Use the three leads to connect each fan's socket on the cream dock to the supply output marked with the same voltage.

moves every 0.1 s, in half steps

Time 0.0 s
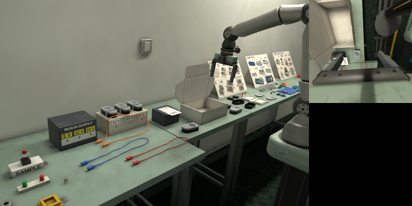C520 R591576574493600500567505426110e657489515

hold
B503500500
B510500500
B519500500
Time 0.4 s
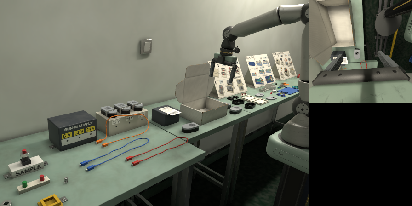C520 R589576573493600500567505426110e656489513

B529500500
B538501499
B546501499
B552500499
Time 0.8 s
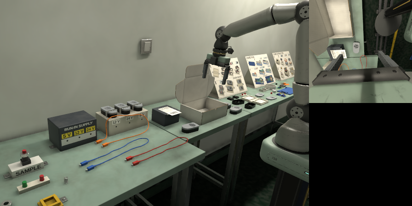C520 R578576563493600500567505426110e644489503

B558501499
B562501499
B566501499
B568501499
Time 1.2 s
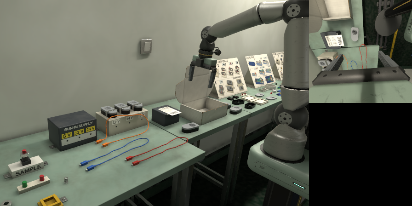C520 R557576545493600500567505426110e623489485

B568501499
B566501499
B563501499
B560501500
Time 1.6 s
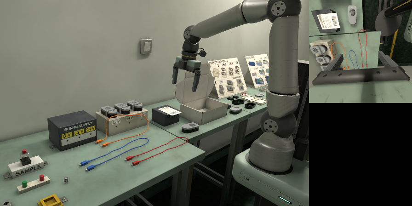C520 R533576524493600500567505426110e601489466

B556501500
B549501499
B542501499
B533501500
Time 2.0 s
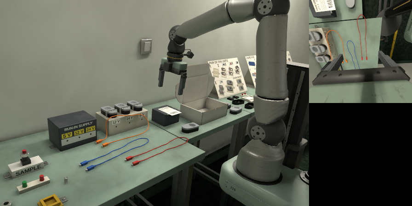C520 R518576510493600500567505426110e585489451

B524500500
B515500499
hold
hold
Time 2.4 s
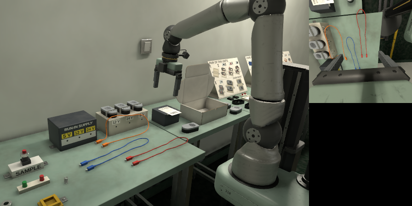C520 R514576507493600500567505426110e579489446

hold
hold
hold
hold
R487510500501480496500
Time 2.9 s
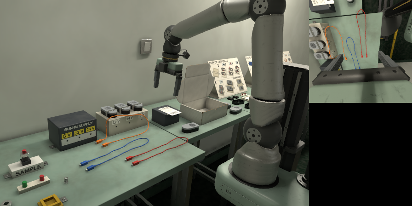C520 R514576507493600500567505426110e579489446

R471522499502456492489
R456532501503438490500
R451536504505426489482
R449540503507420490500
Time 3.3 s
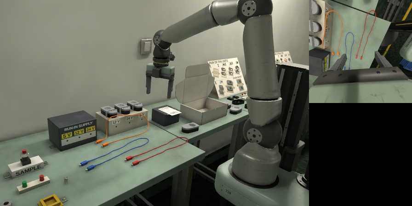C520 R505582507500600501592501462088e571492453

R447540502509420490489
R444540504511420493500
R444540506512420495489e466518529
R444540506514420496500e471516527
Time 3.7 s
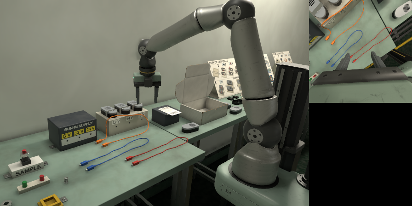C520 R495590508503600509599496515066e562496460

R444540504513420498489e472516523
R442542503513420500500e475516521
R444542506514420502489e478516523
R444542504513420504500e482516526
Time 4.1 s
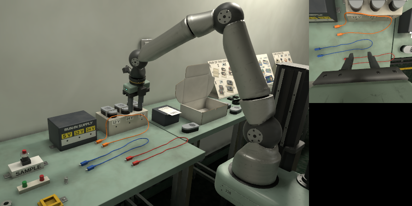C520 R481600509494598520567489574044e556499465

R443542501513420506489e486518531
R441542501512420508500
R444544499510420509491
R446546498507420511500
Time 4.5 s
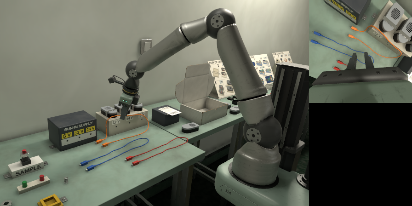C520 R469609509479596520520484597023e553504473

R446546498507420513500
R449548497504418514500
R455550496502422515500e514572605
R467542498500438513500e517572593
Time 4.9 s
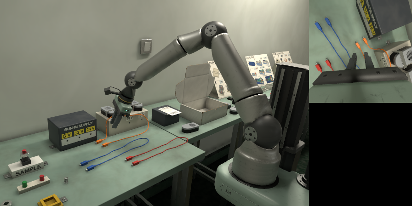C520 R457621508461592503456478587024e554517492

R478530497500454508500
R489518496500472506500
R496510499499488504500
R499504497499496502500
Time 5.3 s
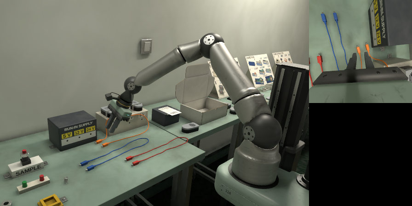C520 R454625508457590493438476575024e556526502

hold
hold
hold
R489510509
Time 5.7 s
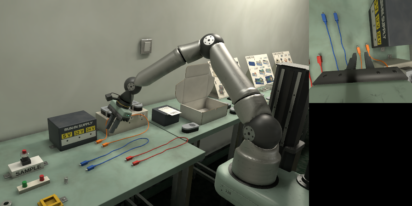C520 R453626508457590493437476574024e556526502

R476520518500498500500
R464534522
R461540524500498500500
R466544517
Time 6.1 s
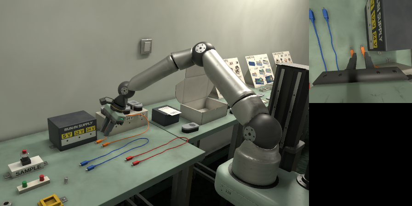C520 R446633513457590492436476573024e549534506

R474542509
R482536503
R489528503
R493520502
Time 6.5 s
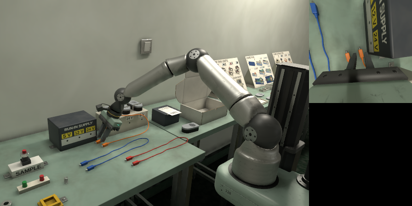C520 R442641514457590492436476573024e544541507

R495512503
R497508501
R498504499
hold
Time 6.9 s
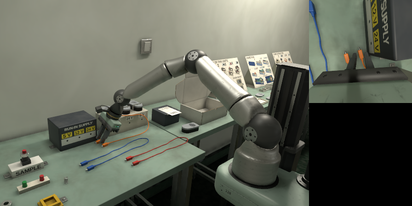C520 R441642514457590492436476573024e543543507

hold
R501500498500500500477
hold
R500500500
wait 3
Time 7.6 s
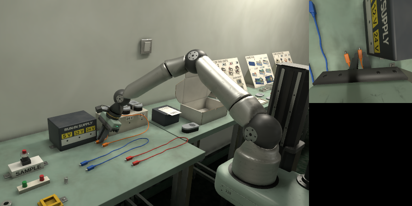C520 R441642514457590492436476573012e543542507

R508492496498502499500
R515480492499508497500
R521472492499524497500
R526472491495540496500
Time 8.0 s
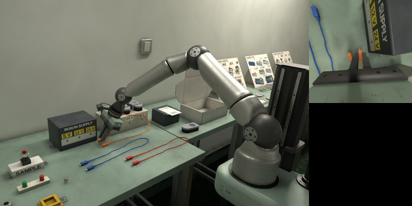C520 R444639512457590495443477579012e544536504

R535474490493548496500
R541474490493554496500
R545476491492556498500
R546478493490556497500
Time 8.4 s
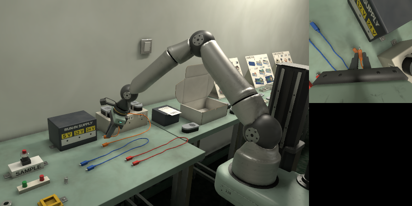C520 R451634510459591505473482595012e544521490

R549484498490556497500
R549488503492556500500
R549490511491556501500
R546494521491558501500
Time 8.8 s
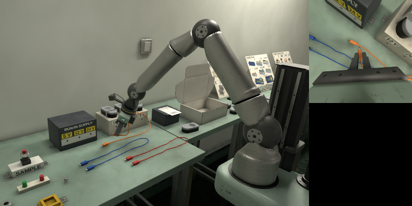C520 R464630511464592516520490597012e544512477

R534502533493558502500
R520508544493556502500
R505510552492556504500e471514493
R493510550494554505500
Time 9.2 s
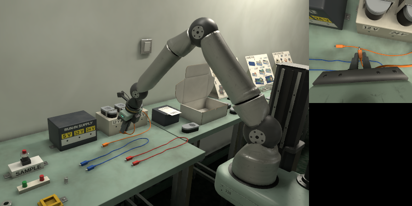C520 R469631519470592524555496583012e539512472

R485510541497538503500
R482508532497522501500
R487504523499510502500
R492502512
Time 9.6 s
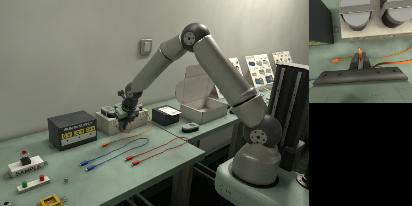C520 R465633528475593528575500566012e534516473

R496498505
R499500502500500500500
hold
hold
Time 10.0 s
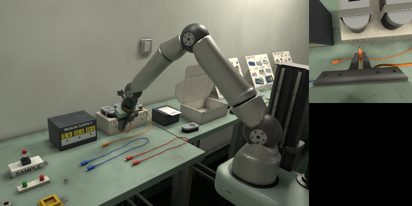C520 R465633528475592529575500566012e534517473

hold
hold
hold
hold
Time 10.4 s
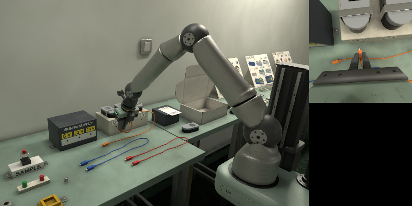C520 R465633528475592529575500566012e534517473

hold
hold
hold
hold
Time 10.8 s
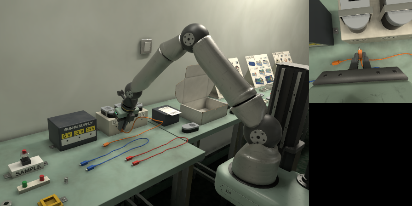C520 R465633528475592529575500566012e534517473

hold
hold
hold
hold
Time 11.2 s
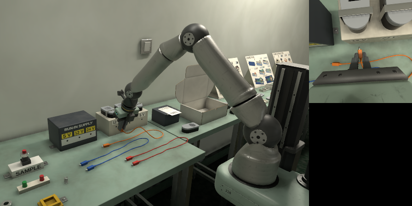C520 R465633528475592529575500566012e534517473

hold
hold
hold
hold
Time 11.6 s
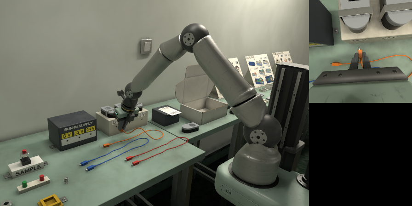C520 R465633528475592529575500566012e534517473

R491500510
R484500518
R483502520
R486500517
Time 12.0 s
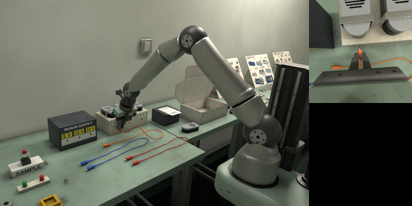C520 R462633531475593528575500566012e532519475

R486500517
R483500520
R484500518
R485500516
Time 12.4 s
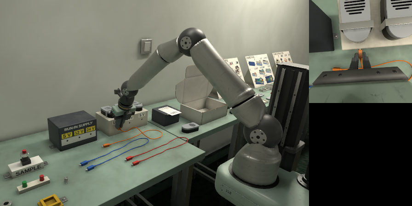C520 R461633533476593527575500566012e532521477

R494500506
R500500500
hold
R500500500
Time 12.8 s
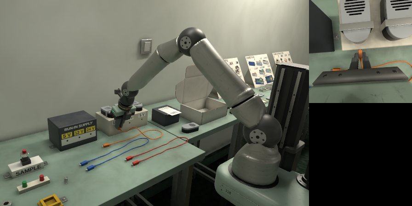C520 R461633533475593528575500566012e532520476

hold
hold
R500500500500500500518
hold
hold
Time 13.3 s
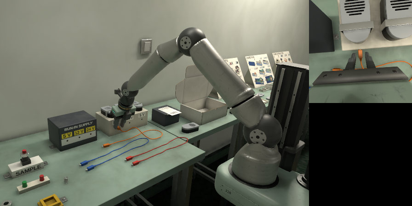C520 R461633533475593528575500566030e532520476

hold
R503488497
R507470492
R507464485500492500500
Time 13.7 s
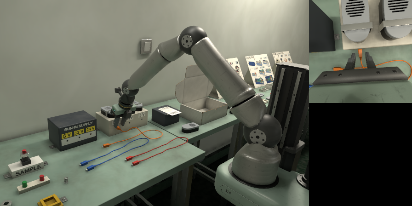C520 R462630532475593528575500566030e533518475

R503474482500476500500
R498486479500462500500
R494492471500452500500
R490496465498448499500
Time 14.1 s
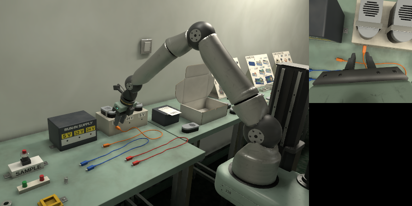C520 R461626527469593521555500583030e541515479

R488502465498448499500
R485506466498448499500
R483508466498448499500
R485510468500448500500e521528548
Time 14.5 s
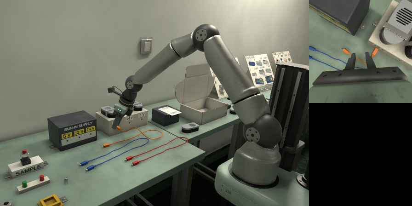C520 R458627519464593507519500598030e547518488

R485512468500448500500e516532549
R486512471500448500500e511536545
R486514471500448500500
R486518471501448498500
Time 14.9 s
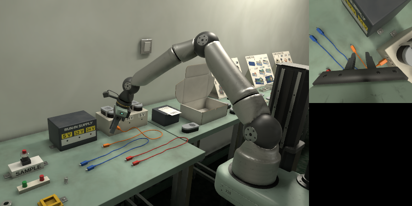C520 R455629513464593492478500598030e549525498

R488518471499448497500
R491518476498454499500
R493516483500466500500
R495510490500478500500
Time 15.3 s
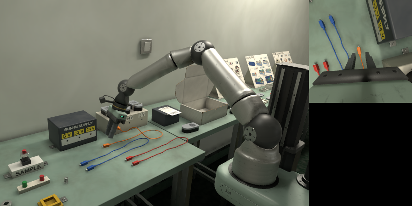C520 R453633508470593481447500585030e548533504

R498504493500488500500
R501502498
R501502498500498500500
hold
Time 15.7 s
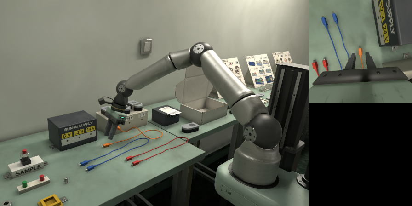C520 R452634507471593479442500582030e547535505

R499500502
hold
hold
hold
R497516497
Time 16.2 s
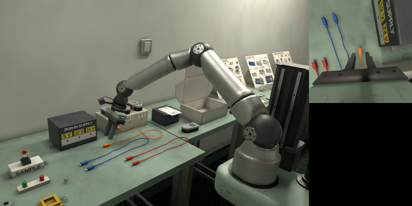C520 R452634507471593479442500581030e547535505

R494532494500498500500
R492540493
R492536493
R495526494
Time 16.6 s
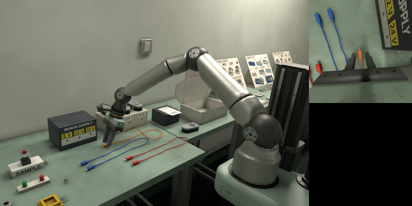C520 R451642505471593479441500581030e544539506

R499514497
R500506500
hold
hold
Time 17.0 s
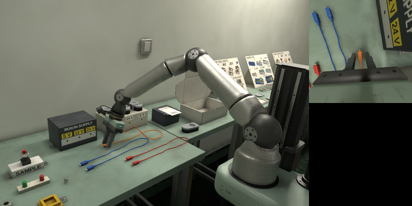C520 R451643505471593479441500581030e543540506

R500500500500500500470
hold
hold
hold
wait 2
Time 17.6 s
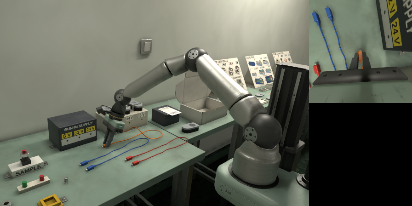C520 R451643505471593479441500581012e543540506

R497484497500510500500
R491470495500522500500
R486464491500536500500
R482466490500550500500
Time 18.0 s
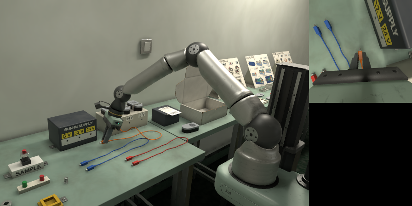C520 R448637504467593485460500592012e542534501

R477470487502554501500
R474476483502554501500
R470482480500554500500
R469484480500556500500e459474429
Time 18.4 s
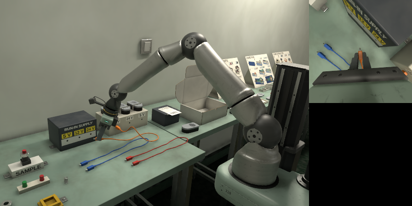C520 R442633500464593500500500600012e536525487

R469490480500556500500
R468496482500554500500
R465498483500554500500
R465502485500556500500
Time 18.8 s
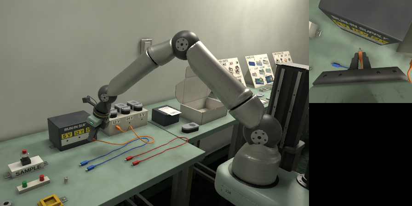C520 R435632496467593514541501591012e526523470

R465506491503556499500
R466508496503554499500
R472510502500544500500
R481508509499530502500
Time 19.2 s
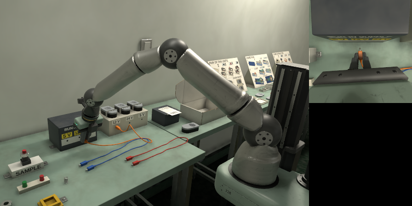C520 R429633496474593525569500572012e515528457

R491504508500518500500
R497502503500508500500
hold
hold
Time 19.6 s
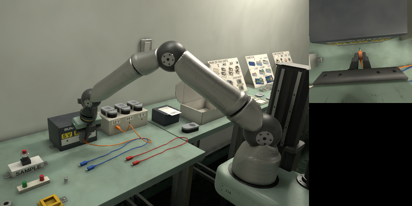C520 R427634497476593527575500566012e513530456

R500500500500500500500
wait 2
R493500508
R487502515
R484502518
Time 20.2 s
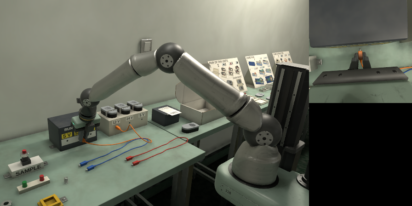C520 R426634499476593527575500566012e513532457

R486500517
R486498517
R483502520502502501500
R484502518
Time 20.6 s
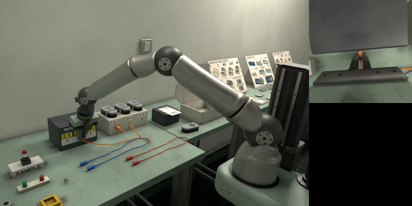C520 R424634501478594526576499565012e511535459

hold
R496502505
R502502501
R503502499
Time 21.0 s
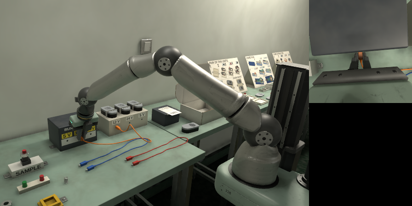C520 R423634501477593527576500566012e511535458

hold
hold
R503502499500500500518
hold
hold
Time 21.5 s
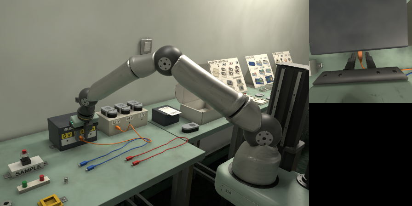C520 R424634501476593527575500566030e511534458

R500498500
R503488497
R507470492
R509464486500490500500
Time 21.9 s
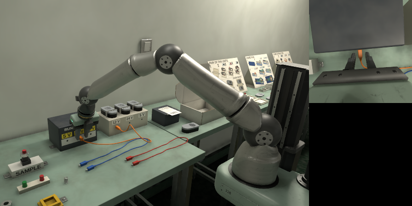C520 R424631500476593527575500566030e513532457

R509472484500474500500
R510486480501462498500
R511490472501454498500
R513494466498450499500
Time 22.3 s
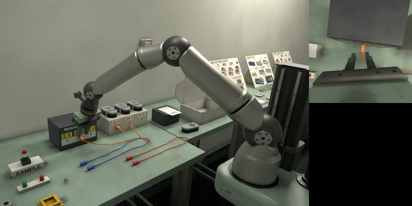C520 R426627495470593521555499583030e518526460

R514498467498448499500
R513500464500448500500
R512504462500448500500
R511506464498448499500e524502551
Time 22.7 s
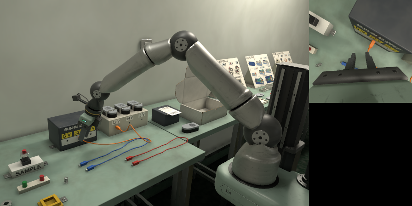C520 R429627489465593509524499597030e524523468

R513508466498448499500e523508553
R513508466500448500500e519512548
R513510464500448500500e516516543
R513510466498448499500
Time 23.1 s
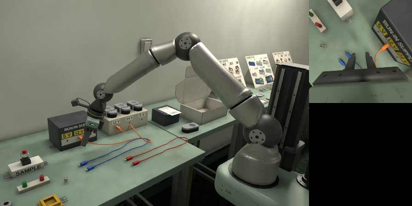C520 R432629480465593493479499598030e529525479

R513512466498448499500
R513516466500448500500
R512518468500448500500
R508516473498454499500
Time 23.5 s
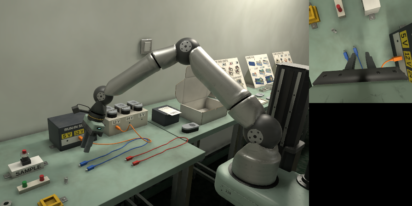C520 R435632472471594480442499582030e530531486

R506514481498466499500
R504510487500478500500
R502506492500488500500
R501504498500494500500
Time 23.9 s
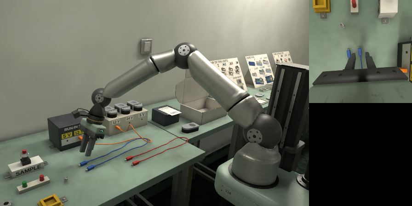C520 R436634469475593474428500569030e529535490

hold
hold
hold
R499516496500498500500
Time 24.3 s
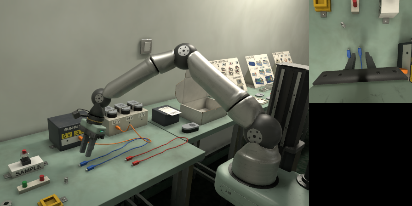C520 R436634469476593474427500569030e529535490

R500532494500496500500
R497538495500496500500
R495534494500496500500
R495526494
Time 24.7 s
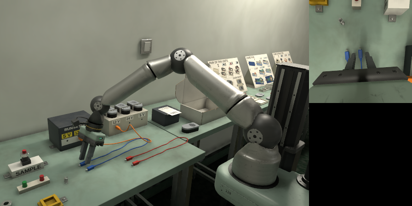C520 R435642468477593473425500566030e526540490

R497514497
hold
hold
R500500500500500500470
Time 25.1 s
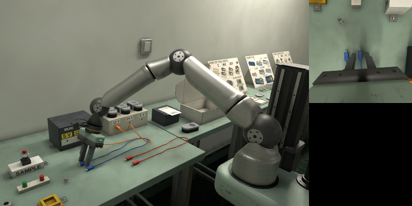C520 R435643468477593473425500566030e525541490

hold
hold
hold
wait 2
R501484504500512500500
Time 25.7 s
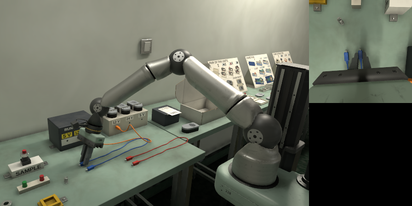C520 R435643468476593473426500567012e525541490

R503470511500524500500
R502464520500538500500
R504466528500548500500
R506468533500554500500
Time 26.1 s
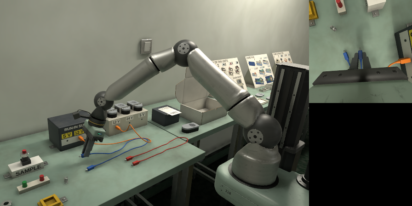C520 R435636472470593480446500584012e528532486

R508474540501556498500
R508480542501554498500
R507486544500554500500
R509490547502554501500
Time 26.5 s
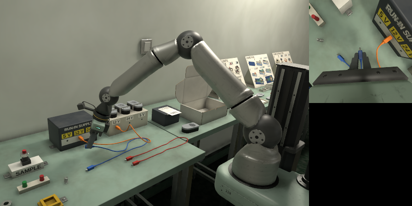C520 R438632482465594496490501599012e530523477

R510494549502554501500
R510496549500556500500e490486465
R508500549500556500500e485494466
R506504548501554498500
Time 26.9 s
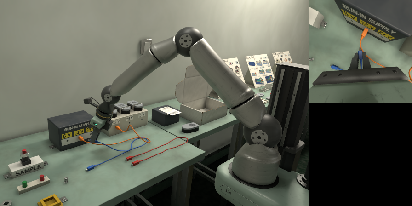C520 R439631493466594511532500595012e528520469

R504506547501554498500
R500508548502556501500
R496510545502554501500
R493508536502544501500
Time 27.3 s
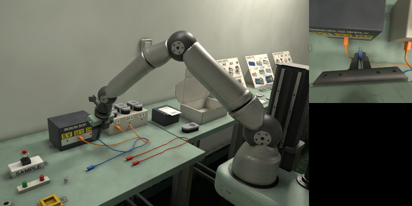C520 R439633502473594522564500577012e522522461

R492508525500530500500
R494504513500518500500
hold
R499500502502502501500
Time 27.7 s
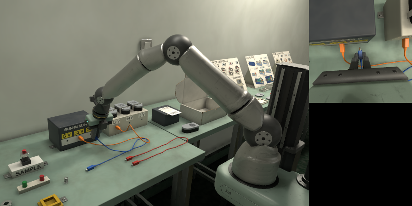C520 R438634506477593527575500566012e518525459

R500500500500502500500
hold
hold
hold
R491500510
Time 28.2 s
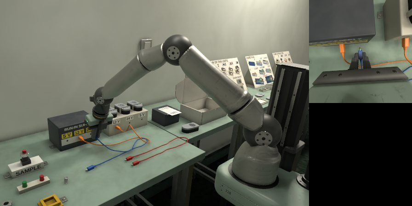C520 R438634506477594527576500566012e518526459

R484500518
R484502518
R486502517
R486500517
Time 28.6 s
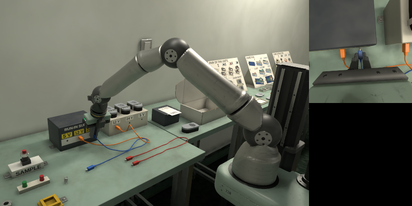C520 R435634509477594526576500565012e517529461

R483502520
R484502518
hold
R496502505
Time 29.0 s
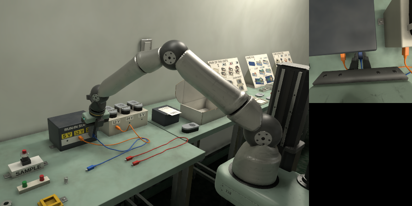C520 R434634510478594526575500566012e516530462

R500502500
R503502499
hold
R503500499500500500500
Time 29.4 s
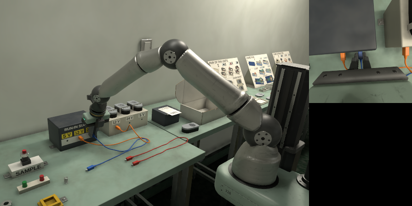C520 R434634510476593527575500566012e516529462

hold
R503500499500500500518
hold
hold
hold
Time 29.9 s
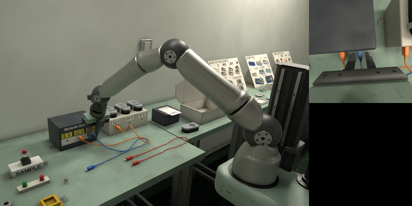C520 R434634510476593527575500566030e516529462

R501498498
R504480495
R507464490500498500500
R510466480500484500500
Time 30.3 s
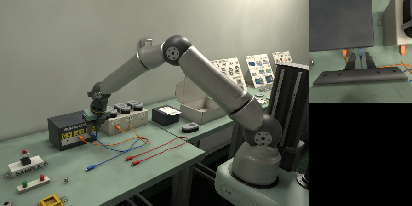C520 R435630509476593527575500566030e518526461

R511478470500468500500
R511486459500456500500
R511492451501450498500
R512498449501448498500
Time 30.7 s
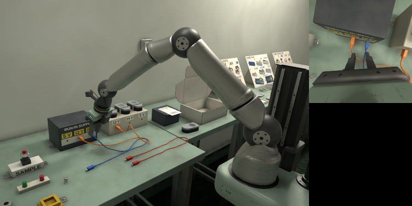C520 R438626500470593519551499586030e525520463

R510500449498448499500
R510502449498448499500
R510502449500448500500
R510506447500446500500
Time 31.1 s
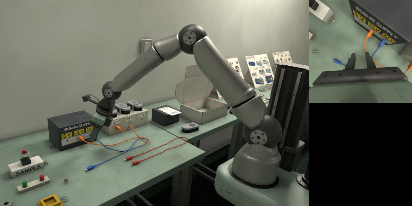C520 R440627489465594506514499599030e531517470

R512508447498448499500
R512508447498448499500e515512545
R512510447498448499500
R509512450500448500500
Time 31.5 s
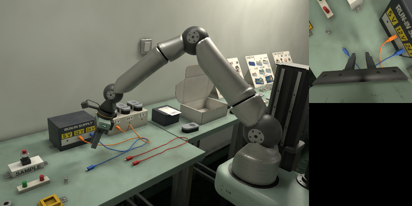C520 R443629476467594489469500595030e535519478

R510514449501448498500
R510516449501448498500
R510518453498450499500
R507518464498460499500
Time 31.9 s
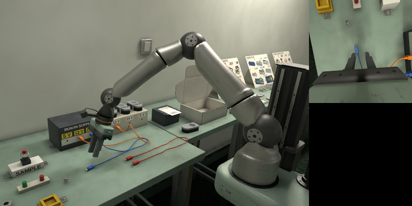C520 R444632466473594479438500579030e534524484

R503514476500472500500
R503508484500482500500
R502504494500492500500
R501504498
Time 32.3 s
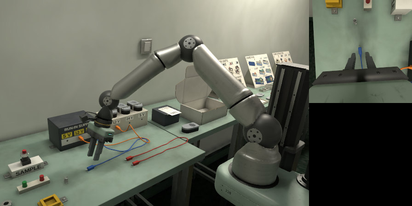C520 R445634463476594475427500568030e533527487

hold
hold
hold
R497516497500498500500
R494532492
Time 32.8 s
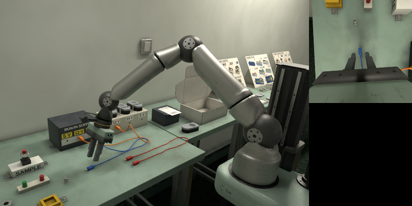C520 R445635462477594475427500568030e532528487

R494538492498498499500
R496534492
R495526496
R497514497
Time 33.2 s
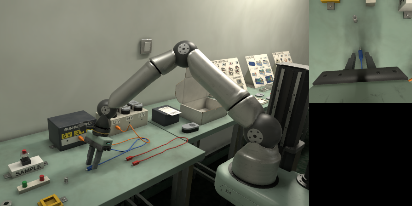C520 R444643461477594474426501567030e528533487

hold
R500500500
R500500500502500501470
hold
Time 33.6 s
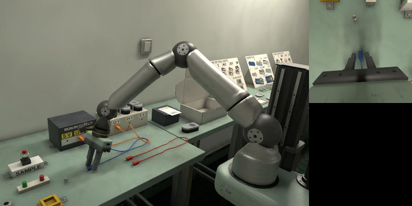C520 R444643461477594474426500567022e528533487

R500500500
hold
hold
hold
R503470509500510500500
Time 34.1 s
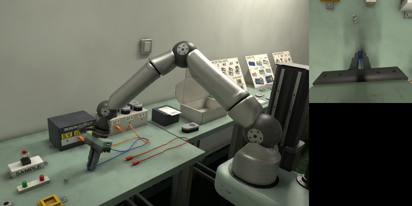C520 R444643461477594475427500568012e528533487

R509438519500522500500
R522418538500536500500
R532412558498548499500
R543418576498554499500e572430483
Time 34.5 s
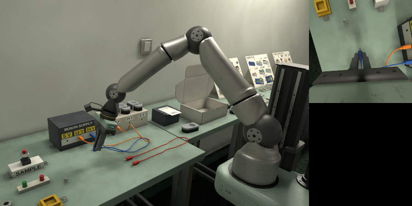C520 R449625471470594483451500587012e538519482

R551434587500554500500
R556452595501554498500
R559462600501554498500
R560476604500554500500
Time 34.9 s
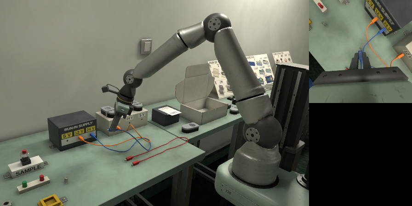C520 R462615492466594497490500600012e552507478

R560488609500554500500
R558502610500554500500
R556512610501554498500
R550524610501554498500
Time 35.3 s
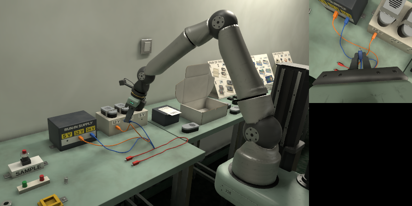C520 R475616516467594510532501595012e557505477

R543536610500554500500
R533554604502554501500
R521566594503552499500e452542527
R506562569503544499500e447544521
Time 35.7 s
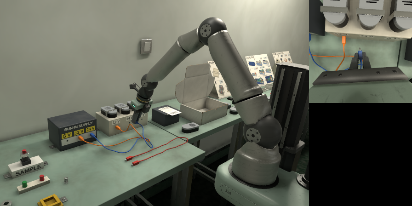C520 R481628538474594522566500575012e550511482

R496552545500532500500e451536510
R492532520502518501500e465524504
R494516506e483512501
R497504501500502500500e492504498
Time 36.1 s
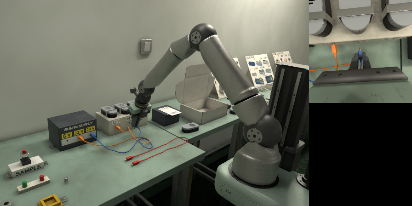C520 R480634542477594526575500567012e543517484

Re496502499
hold
hold
R493502508
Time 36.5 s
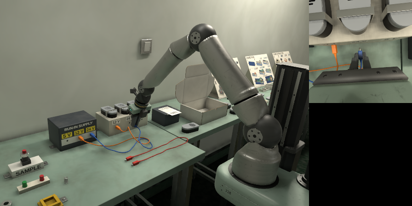C520 R480634543477594525575500566012e542517483

R486500517
R484500518
R485500516
R485500516502500501500
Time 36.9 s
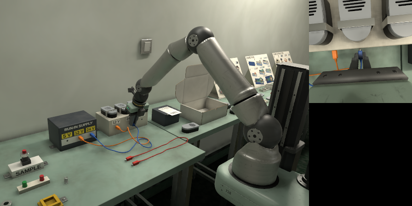C520 R477634546478594525575500566012e541519485

R484502518
R484502518
hold
R494502505
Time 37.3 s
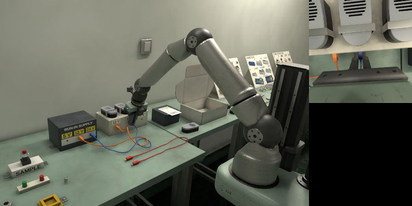C520 R476634547478594525575500566012e540521486

R500502500
R501502498
hold
hold
R501500498498500499518
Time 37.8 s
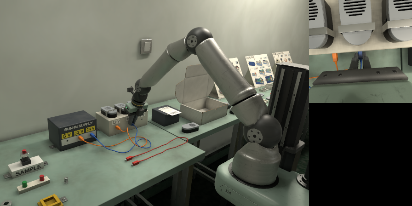C520 R476634547477594526575500566012e540520486

hold
R501500498500500500500
hold
R503490497
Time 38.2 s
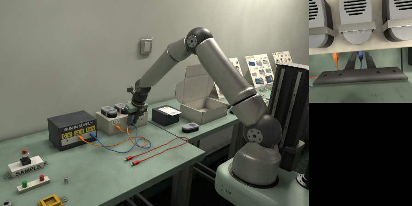C520 R476634547477594526575500566030e540520486

R508470494
R514462481500490500500
R522472463500474500500
R526486443500460500500
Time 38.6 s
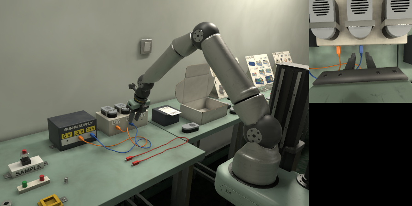C520 R479628542475594524569500573030e546514483

R524490430500450500500
R522494421499446497500
R519496418499444497500
R514498414498444499500
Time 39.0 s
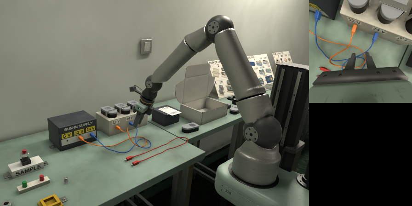C520 R483626528469594514540499592030e558508484

R512500416498444499500
R508502414498444499500
R506506414498444499500e530502520
R503510415500446500500e521508521
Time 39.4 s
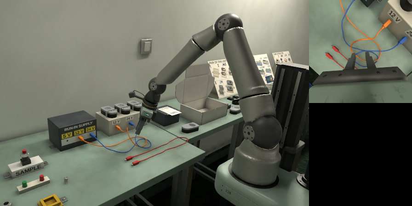C520 R486627507467594498493500600030e565507487

R501512416500446500500
R494514417498446499500
R489520419498444499500
R483524434500450500500
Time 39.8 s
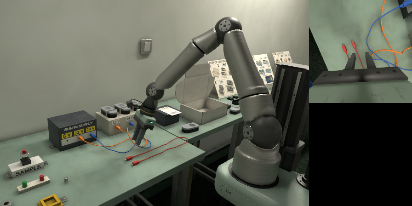C520 R485629491470594486458500591030e565511491

R481524454500464500500
R484520476500476500500
R490512491500488500500
R495504496500496500500
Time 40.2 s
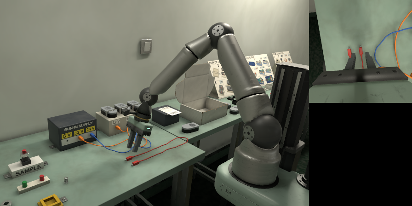C520 R481634482474594479436500577030e561515495

hold
R499500502
hold
hold
hold
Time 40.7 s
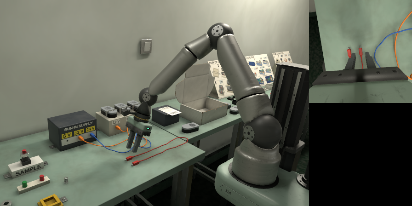C520 R481634482474594479436499576030e561515495

R496516499499498497500
R492534498499496497500
R493540496500496500500
R495536494500496500500
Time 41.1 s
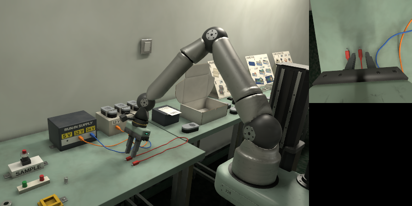C520 R480641481476595478434501575030e557519497

R497524497
R496514499
hold
hold
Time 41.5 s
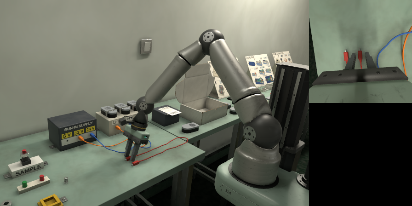C520 R479644481476595478433501574030e554522498

R500500500500500500470
hold
hold
hold
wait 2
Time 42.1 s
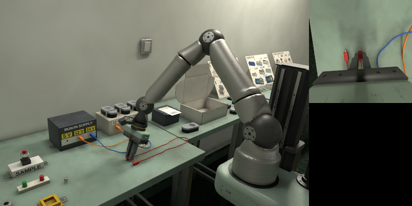C520 R479644481476595478433501574012e554522498

R510476509500512500500
R519452525500524500500
R531444549500540500500
R536450572500552500500
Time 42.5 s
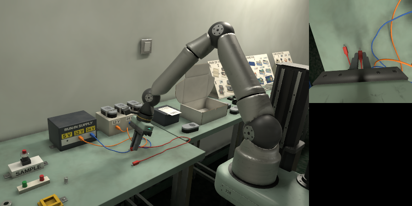C520 R484634489472595484452501588012e561514494

R540462588500558500500
R539474596500558500500
R536484601501558498500
R533490604501558498500
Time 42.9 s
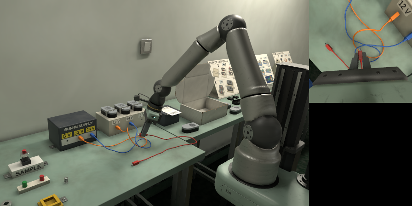C520 R492629510468595498495501600012e569508489

R528496605500558500500
R526502606502558501500
R522506605503558499500
R515510607503558499500
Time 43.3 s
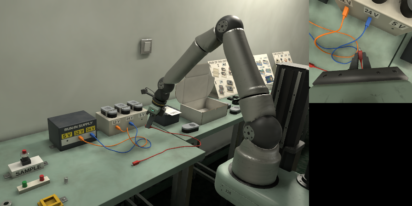C520 R498629534470595512539501592012e566508489

R505516606501558498500
R496520601501556498500
R486520579502546501500e450534514
R481516553502534501500e457528510
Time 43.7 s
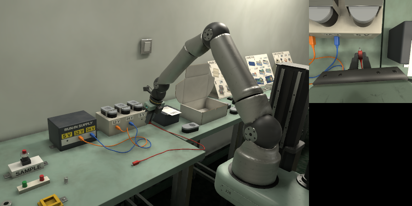C520 R497633553477595522570500571012e556515492

R485510529503520499500e470518503
R490506512501508498500e484510499
R499502504500502500500
R499502502
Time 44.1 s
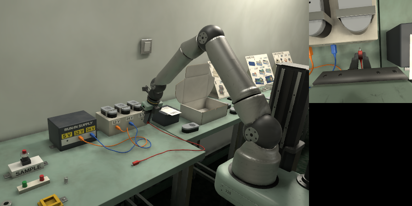C520 R495634556479595524575500566012e552518492

hold
R498500499500500500500
hold
R500500500
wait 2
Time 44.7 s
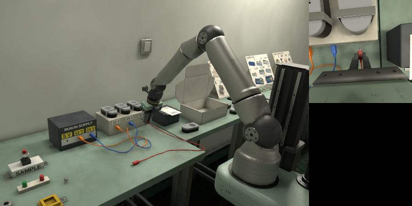C520 R495635556479595524575500566012e552518492

R493498508
R488498517501502503500
R486498517
R486498517
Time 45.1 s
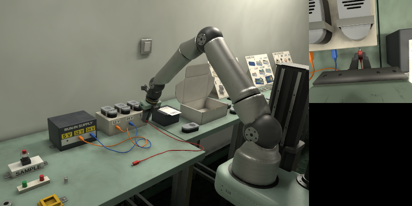C520 R493634559478595524575500566012e551519493

R485500516
R484500518
R486500519
R486500517
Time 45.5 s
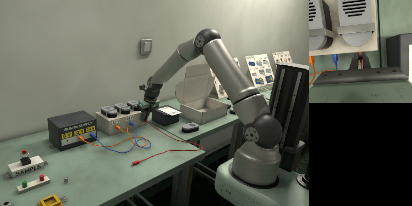C520 R491634561479595523575500566012e550521495

R496500505
R502500501
R503500499502500501500
hold
hold
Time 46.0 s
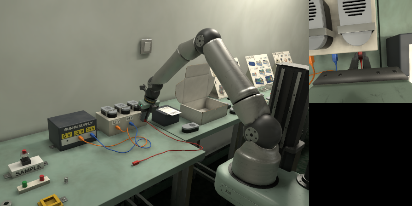C520 R491634561478594525575500566012e550521494

R503500499500500500518
hold
hold
hold
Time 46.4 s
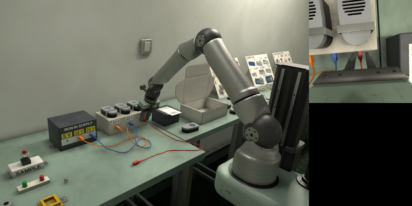C520 R491634561478594525575500566030e550521494

R503488497
R507470492
R508462473500490500500
R506470447500474500500
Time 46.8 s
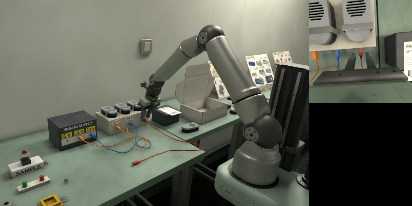C520 R492630559478594524575500567030e553517492

R503482423500458500500
R498490405500450500500
R497496396500446500500
R493498393500444500500
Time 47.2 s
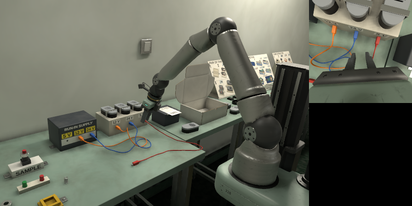C520 R492626538470594515545500589030e562509488

R493502393498444499500
R493504393498444499500
R493506393500444500500
R493508393499446502500
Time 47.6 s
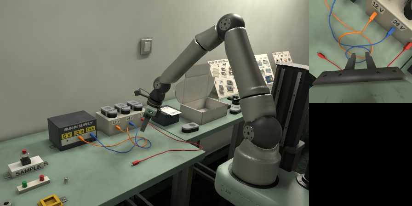C520 R491627514467594502503499600030e567507486

R493510395497446501500
R493512395498444499500
R493516395498444499500
R493518395500444500500e488516519
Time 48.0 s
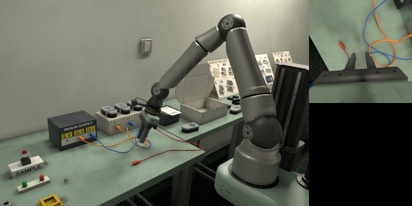C520 R489629494469594489467500594030e568508488

R495520408500452500500e484518518
R495520429497464501500e479516512
R497516455497476501500e482512509
R498508479500486500500e491508508
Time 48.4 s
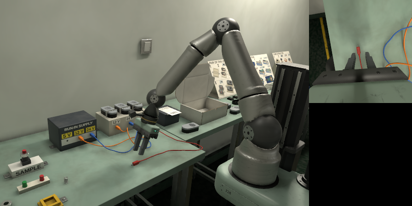C520 R488634475474594479437500578030e564511491

R499504491e496506505
Re499502502
hold
hold
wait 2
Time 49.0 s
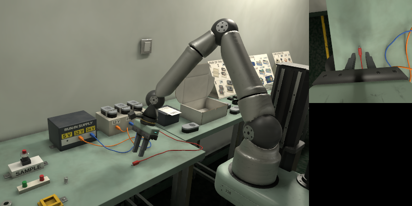C520 R488634474474594478435500576030e563511491

R501500503
hold
hold
hold
R497516495500496500500
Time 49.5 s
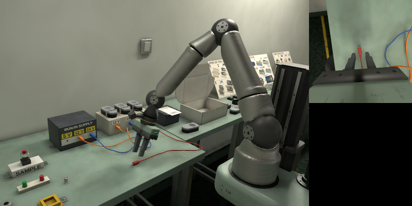C520 R488634474474594478435500576030e563511491

R496532492
R494538494498496499500
R495536494
R495526496
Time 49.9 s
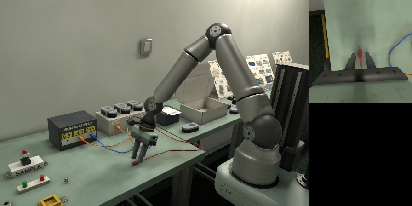C520 R487642473475594477433501574030e558516494

R497514497
hold
R500502500
R501500498502500501470
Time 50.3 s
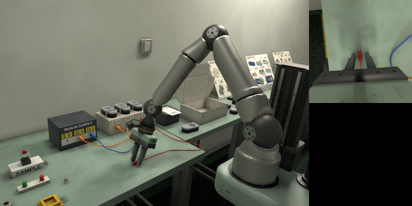C520 R486644473475594477433501574030e556517495

hold
hold
hold
hold
hold
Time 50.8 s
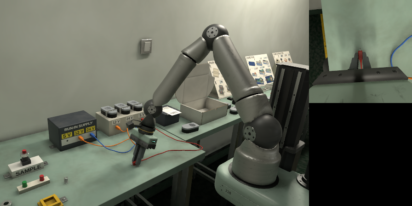C520 R487644473475594477433500574012e556517494

R487478502500510500500
R469456505500524500500
R444448506500540500500
R423452505498552499500
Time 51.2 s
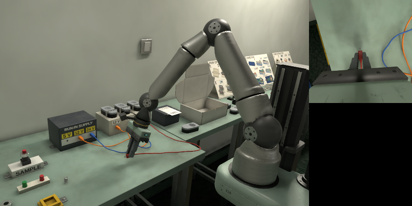C520 R478635474471594483451500587012e555512487

R410460506500558500500
R405472508502560501500
R403482510500560500500
R402488512500558500500
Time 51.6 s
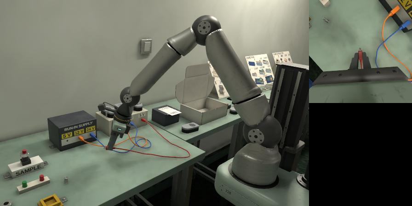C520 R457629476467594497495501600012e542510472

R404494512502558501500
R404500514502558501500
R405504517502560501500
R406510521502560501500
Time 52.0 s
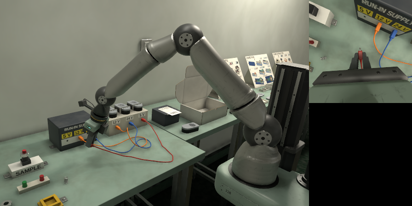C520 R436629479469594512539501592012e525517457

R409516524502558501500
R415520530500556500500
R434522530500546500500
R456520526502532501500
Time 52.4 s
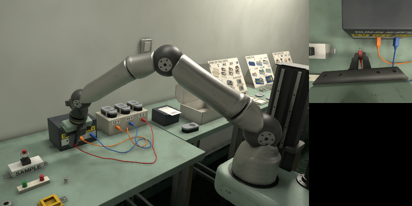C520 R420632484475594522568501573012e510533448

R477514520502520501500
R491508510
R498504506500502500500
R499500502500502500500
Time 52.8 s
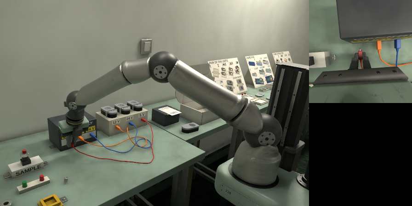C520 R417634487477594525575500566012e507538448

hold
R500500500
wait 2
R495500511
R488498519
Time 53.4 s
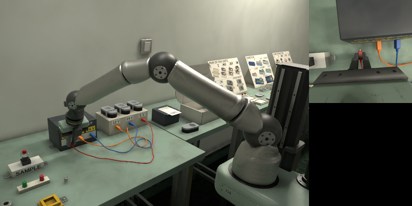C520 R416634488478594525575500566012e507539448

R487500521
R486500517
R485500516
R484500518
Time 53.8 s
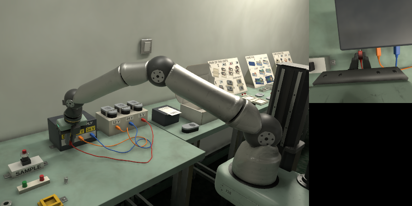C520 R414634491479595524575500566012e505543451

R486500519
hold
R496500507
R503500499
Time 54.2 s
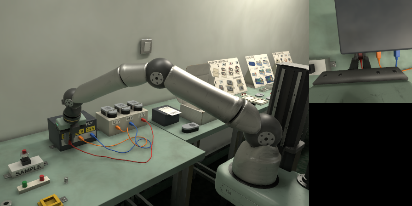C520 R413634492478595524575500566012e505544452

hold
hold
R503500499501502498518
hold
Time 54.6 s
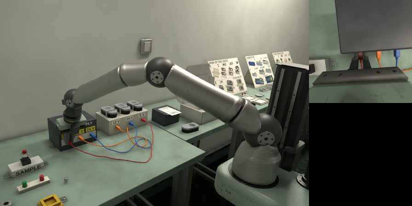C520 R413634492477594525575500566012e505543451

hold
R502498501
R503496499
R504480495
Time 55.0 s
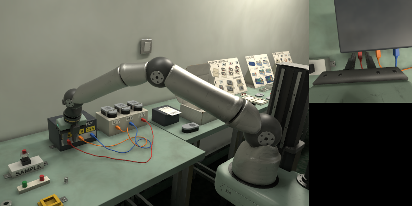C520 R413634492478594525575500566030e505543451

R507460490
R515446484
R520440477e528450492
R527436468e534442485
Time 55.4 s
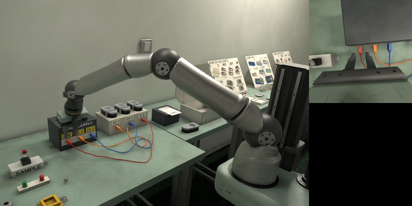C520 R416623488478594525575500566030e509534449

R535432463
R540432454
R541438454
R535452461
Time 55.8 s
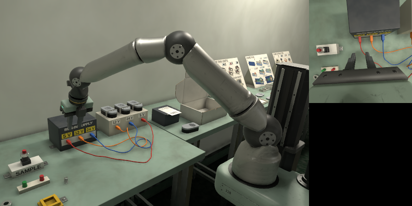C520 R423610480478594525575500566030e519520442

R526468470
R513484485
hold
hold
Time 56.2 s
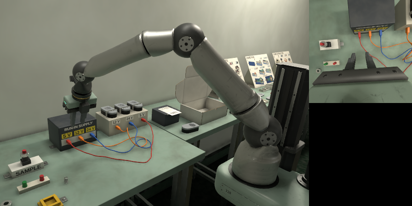C520 R428604475478594525575500566030e523516440

hold
hold
hold
hold
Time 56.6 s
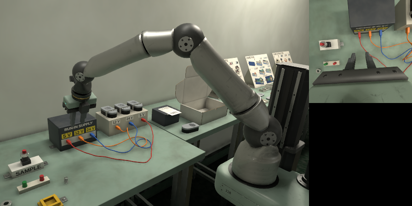C520 R428604475478594525575500566030e523516440

hold
hold
hold
hold
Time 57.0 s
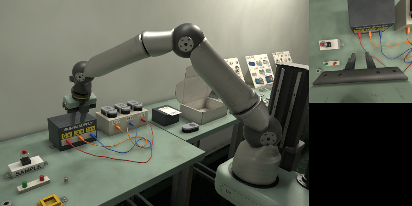C520 R428604475478594525575500566030e523516440

done
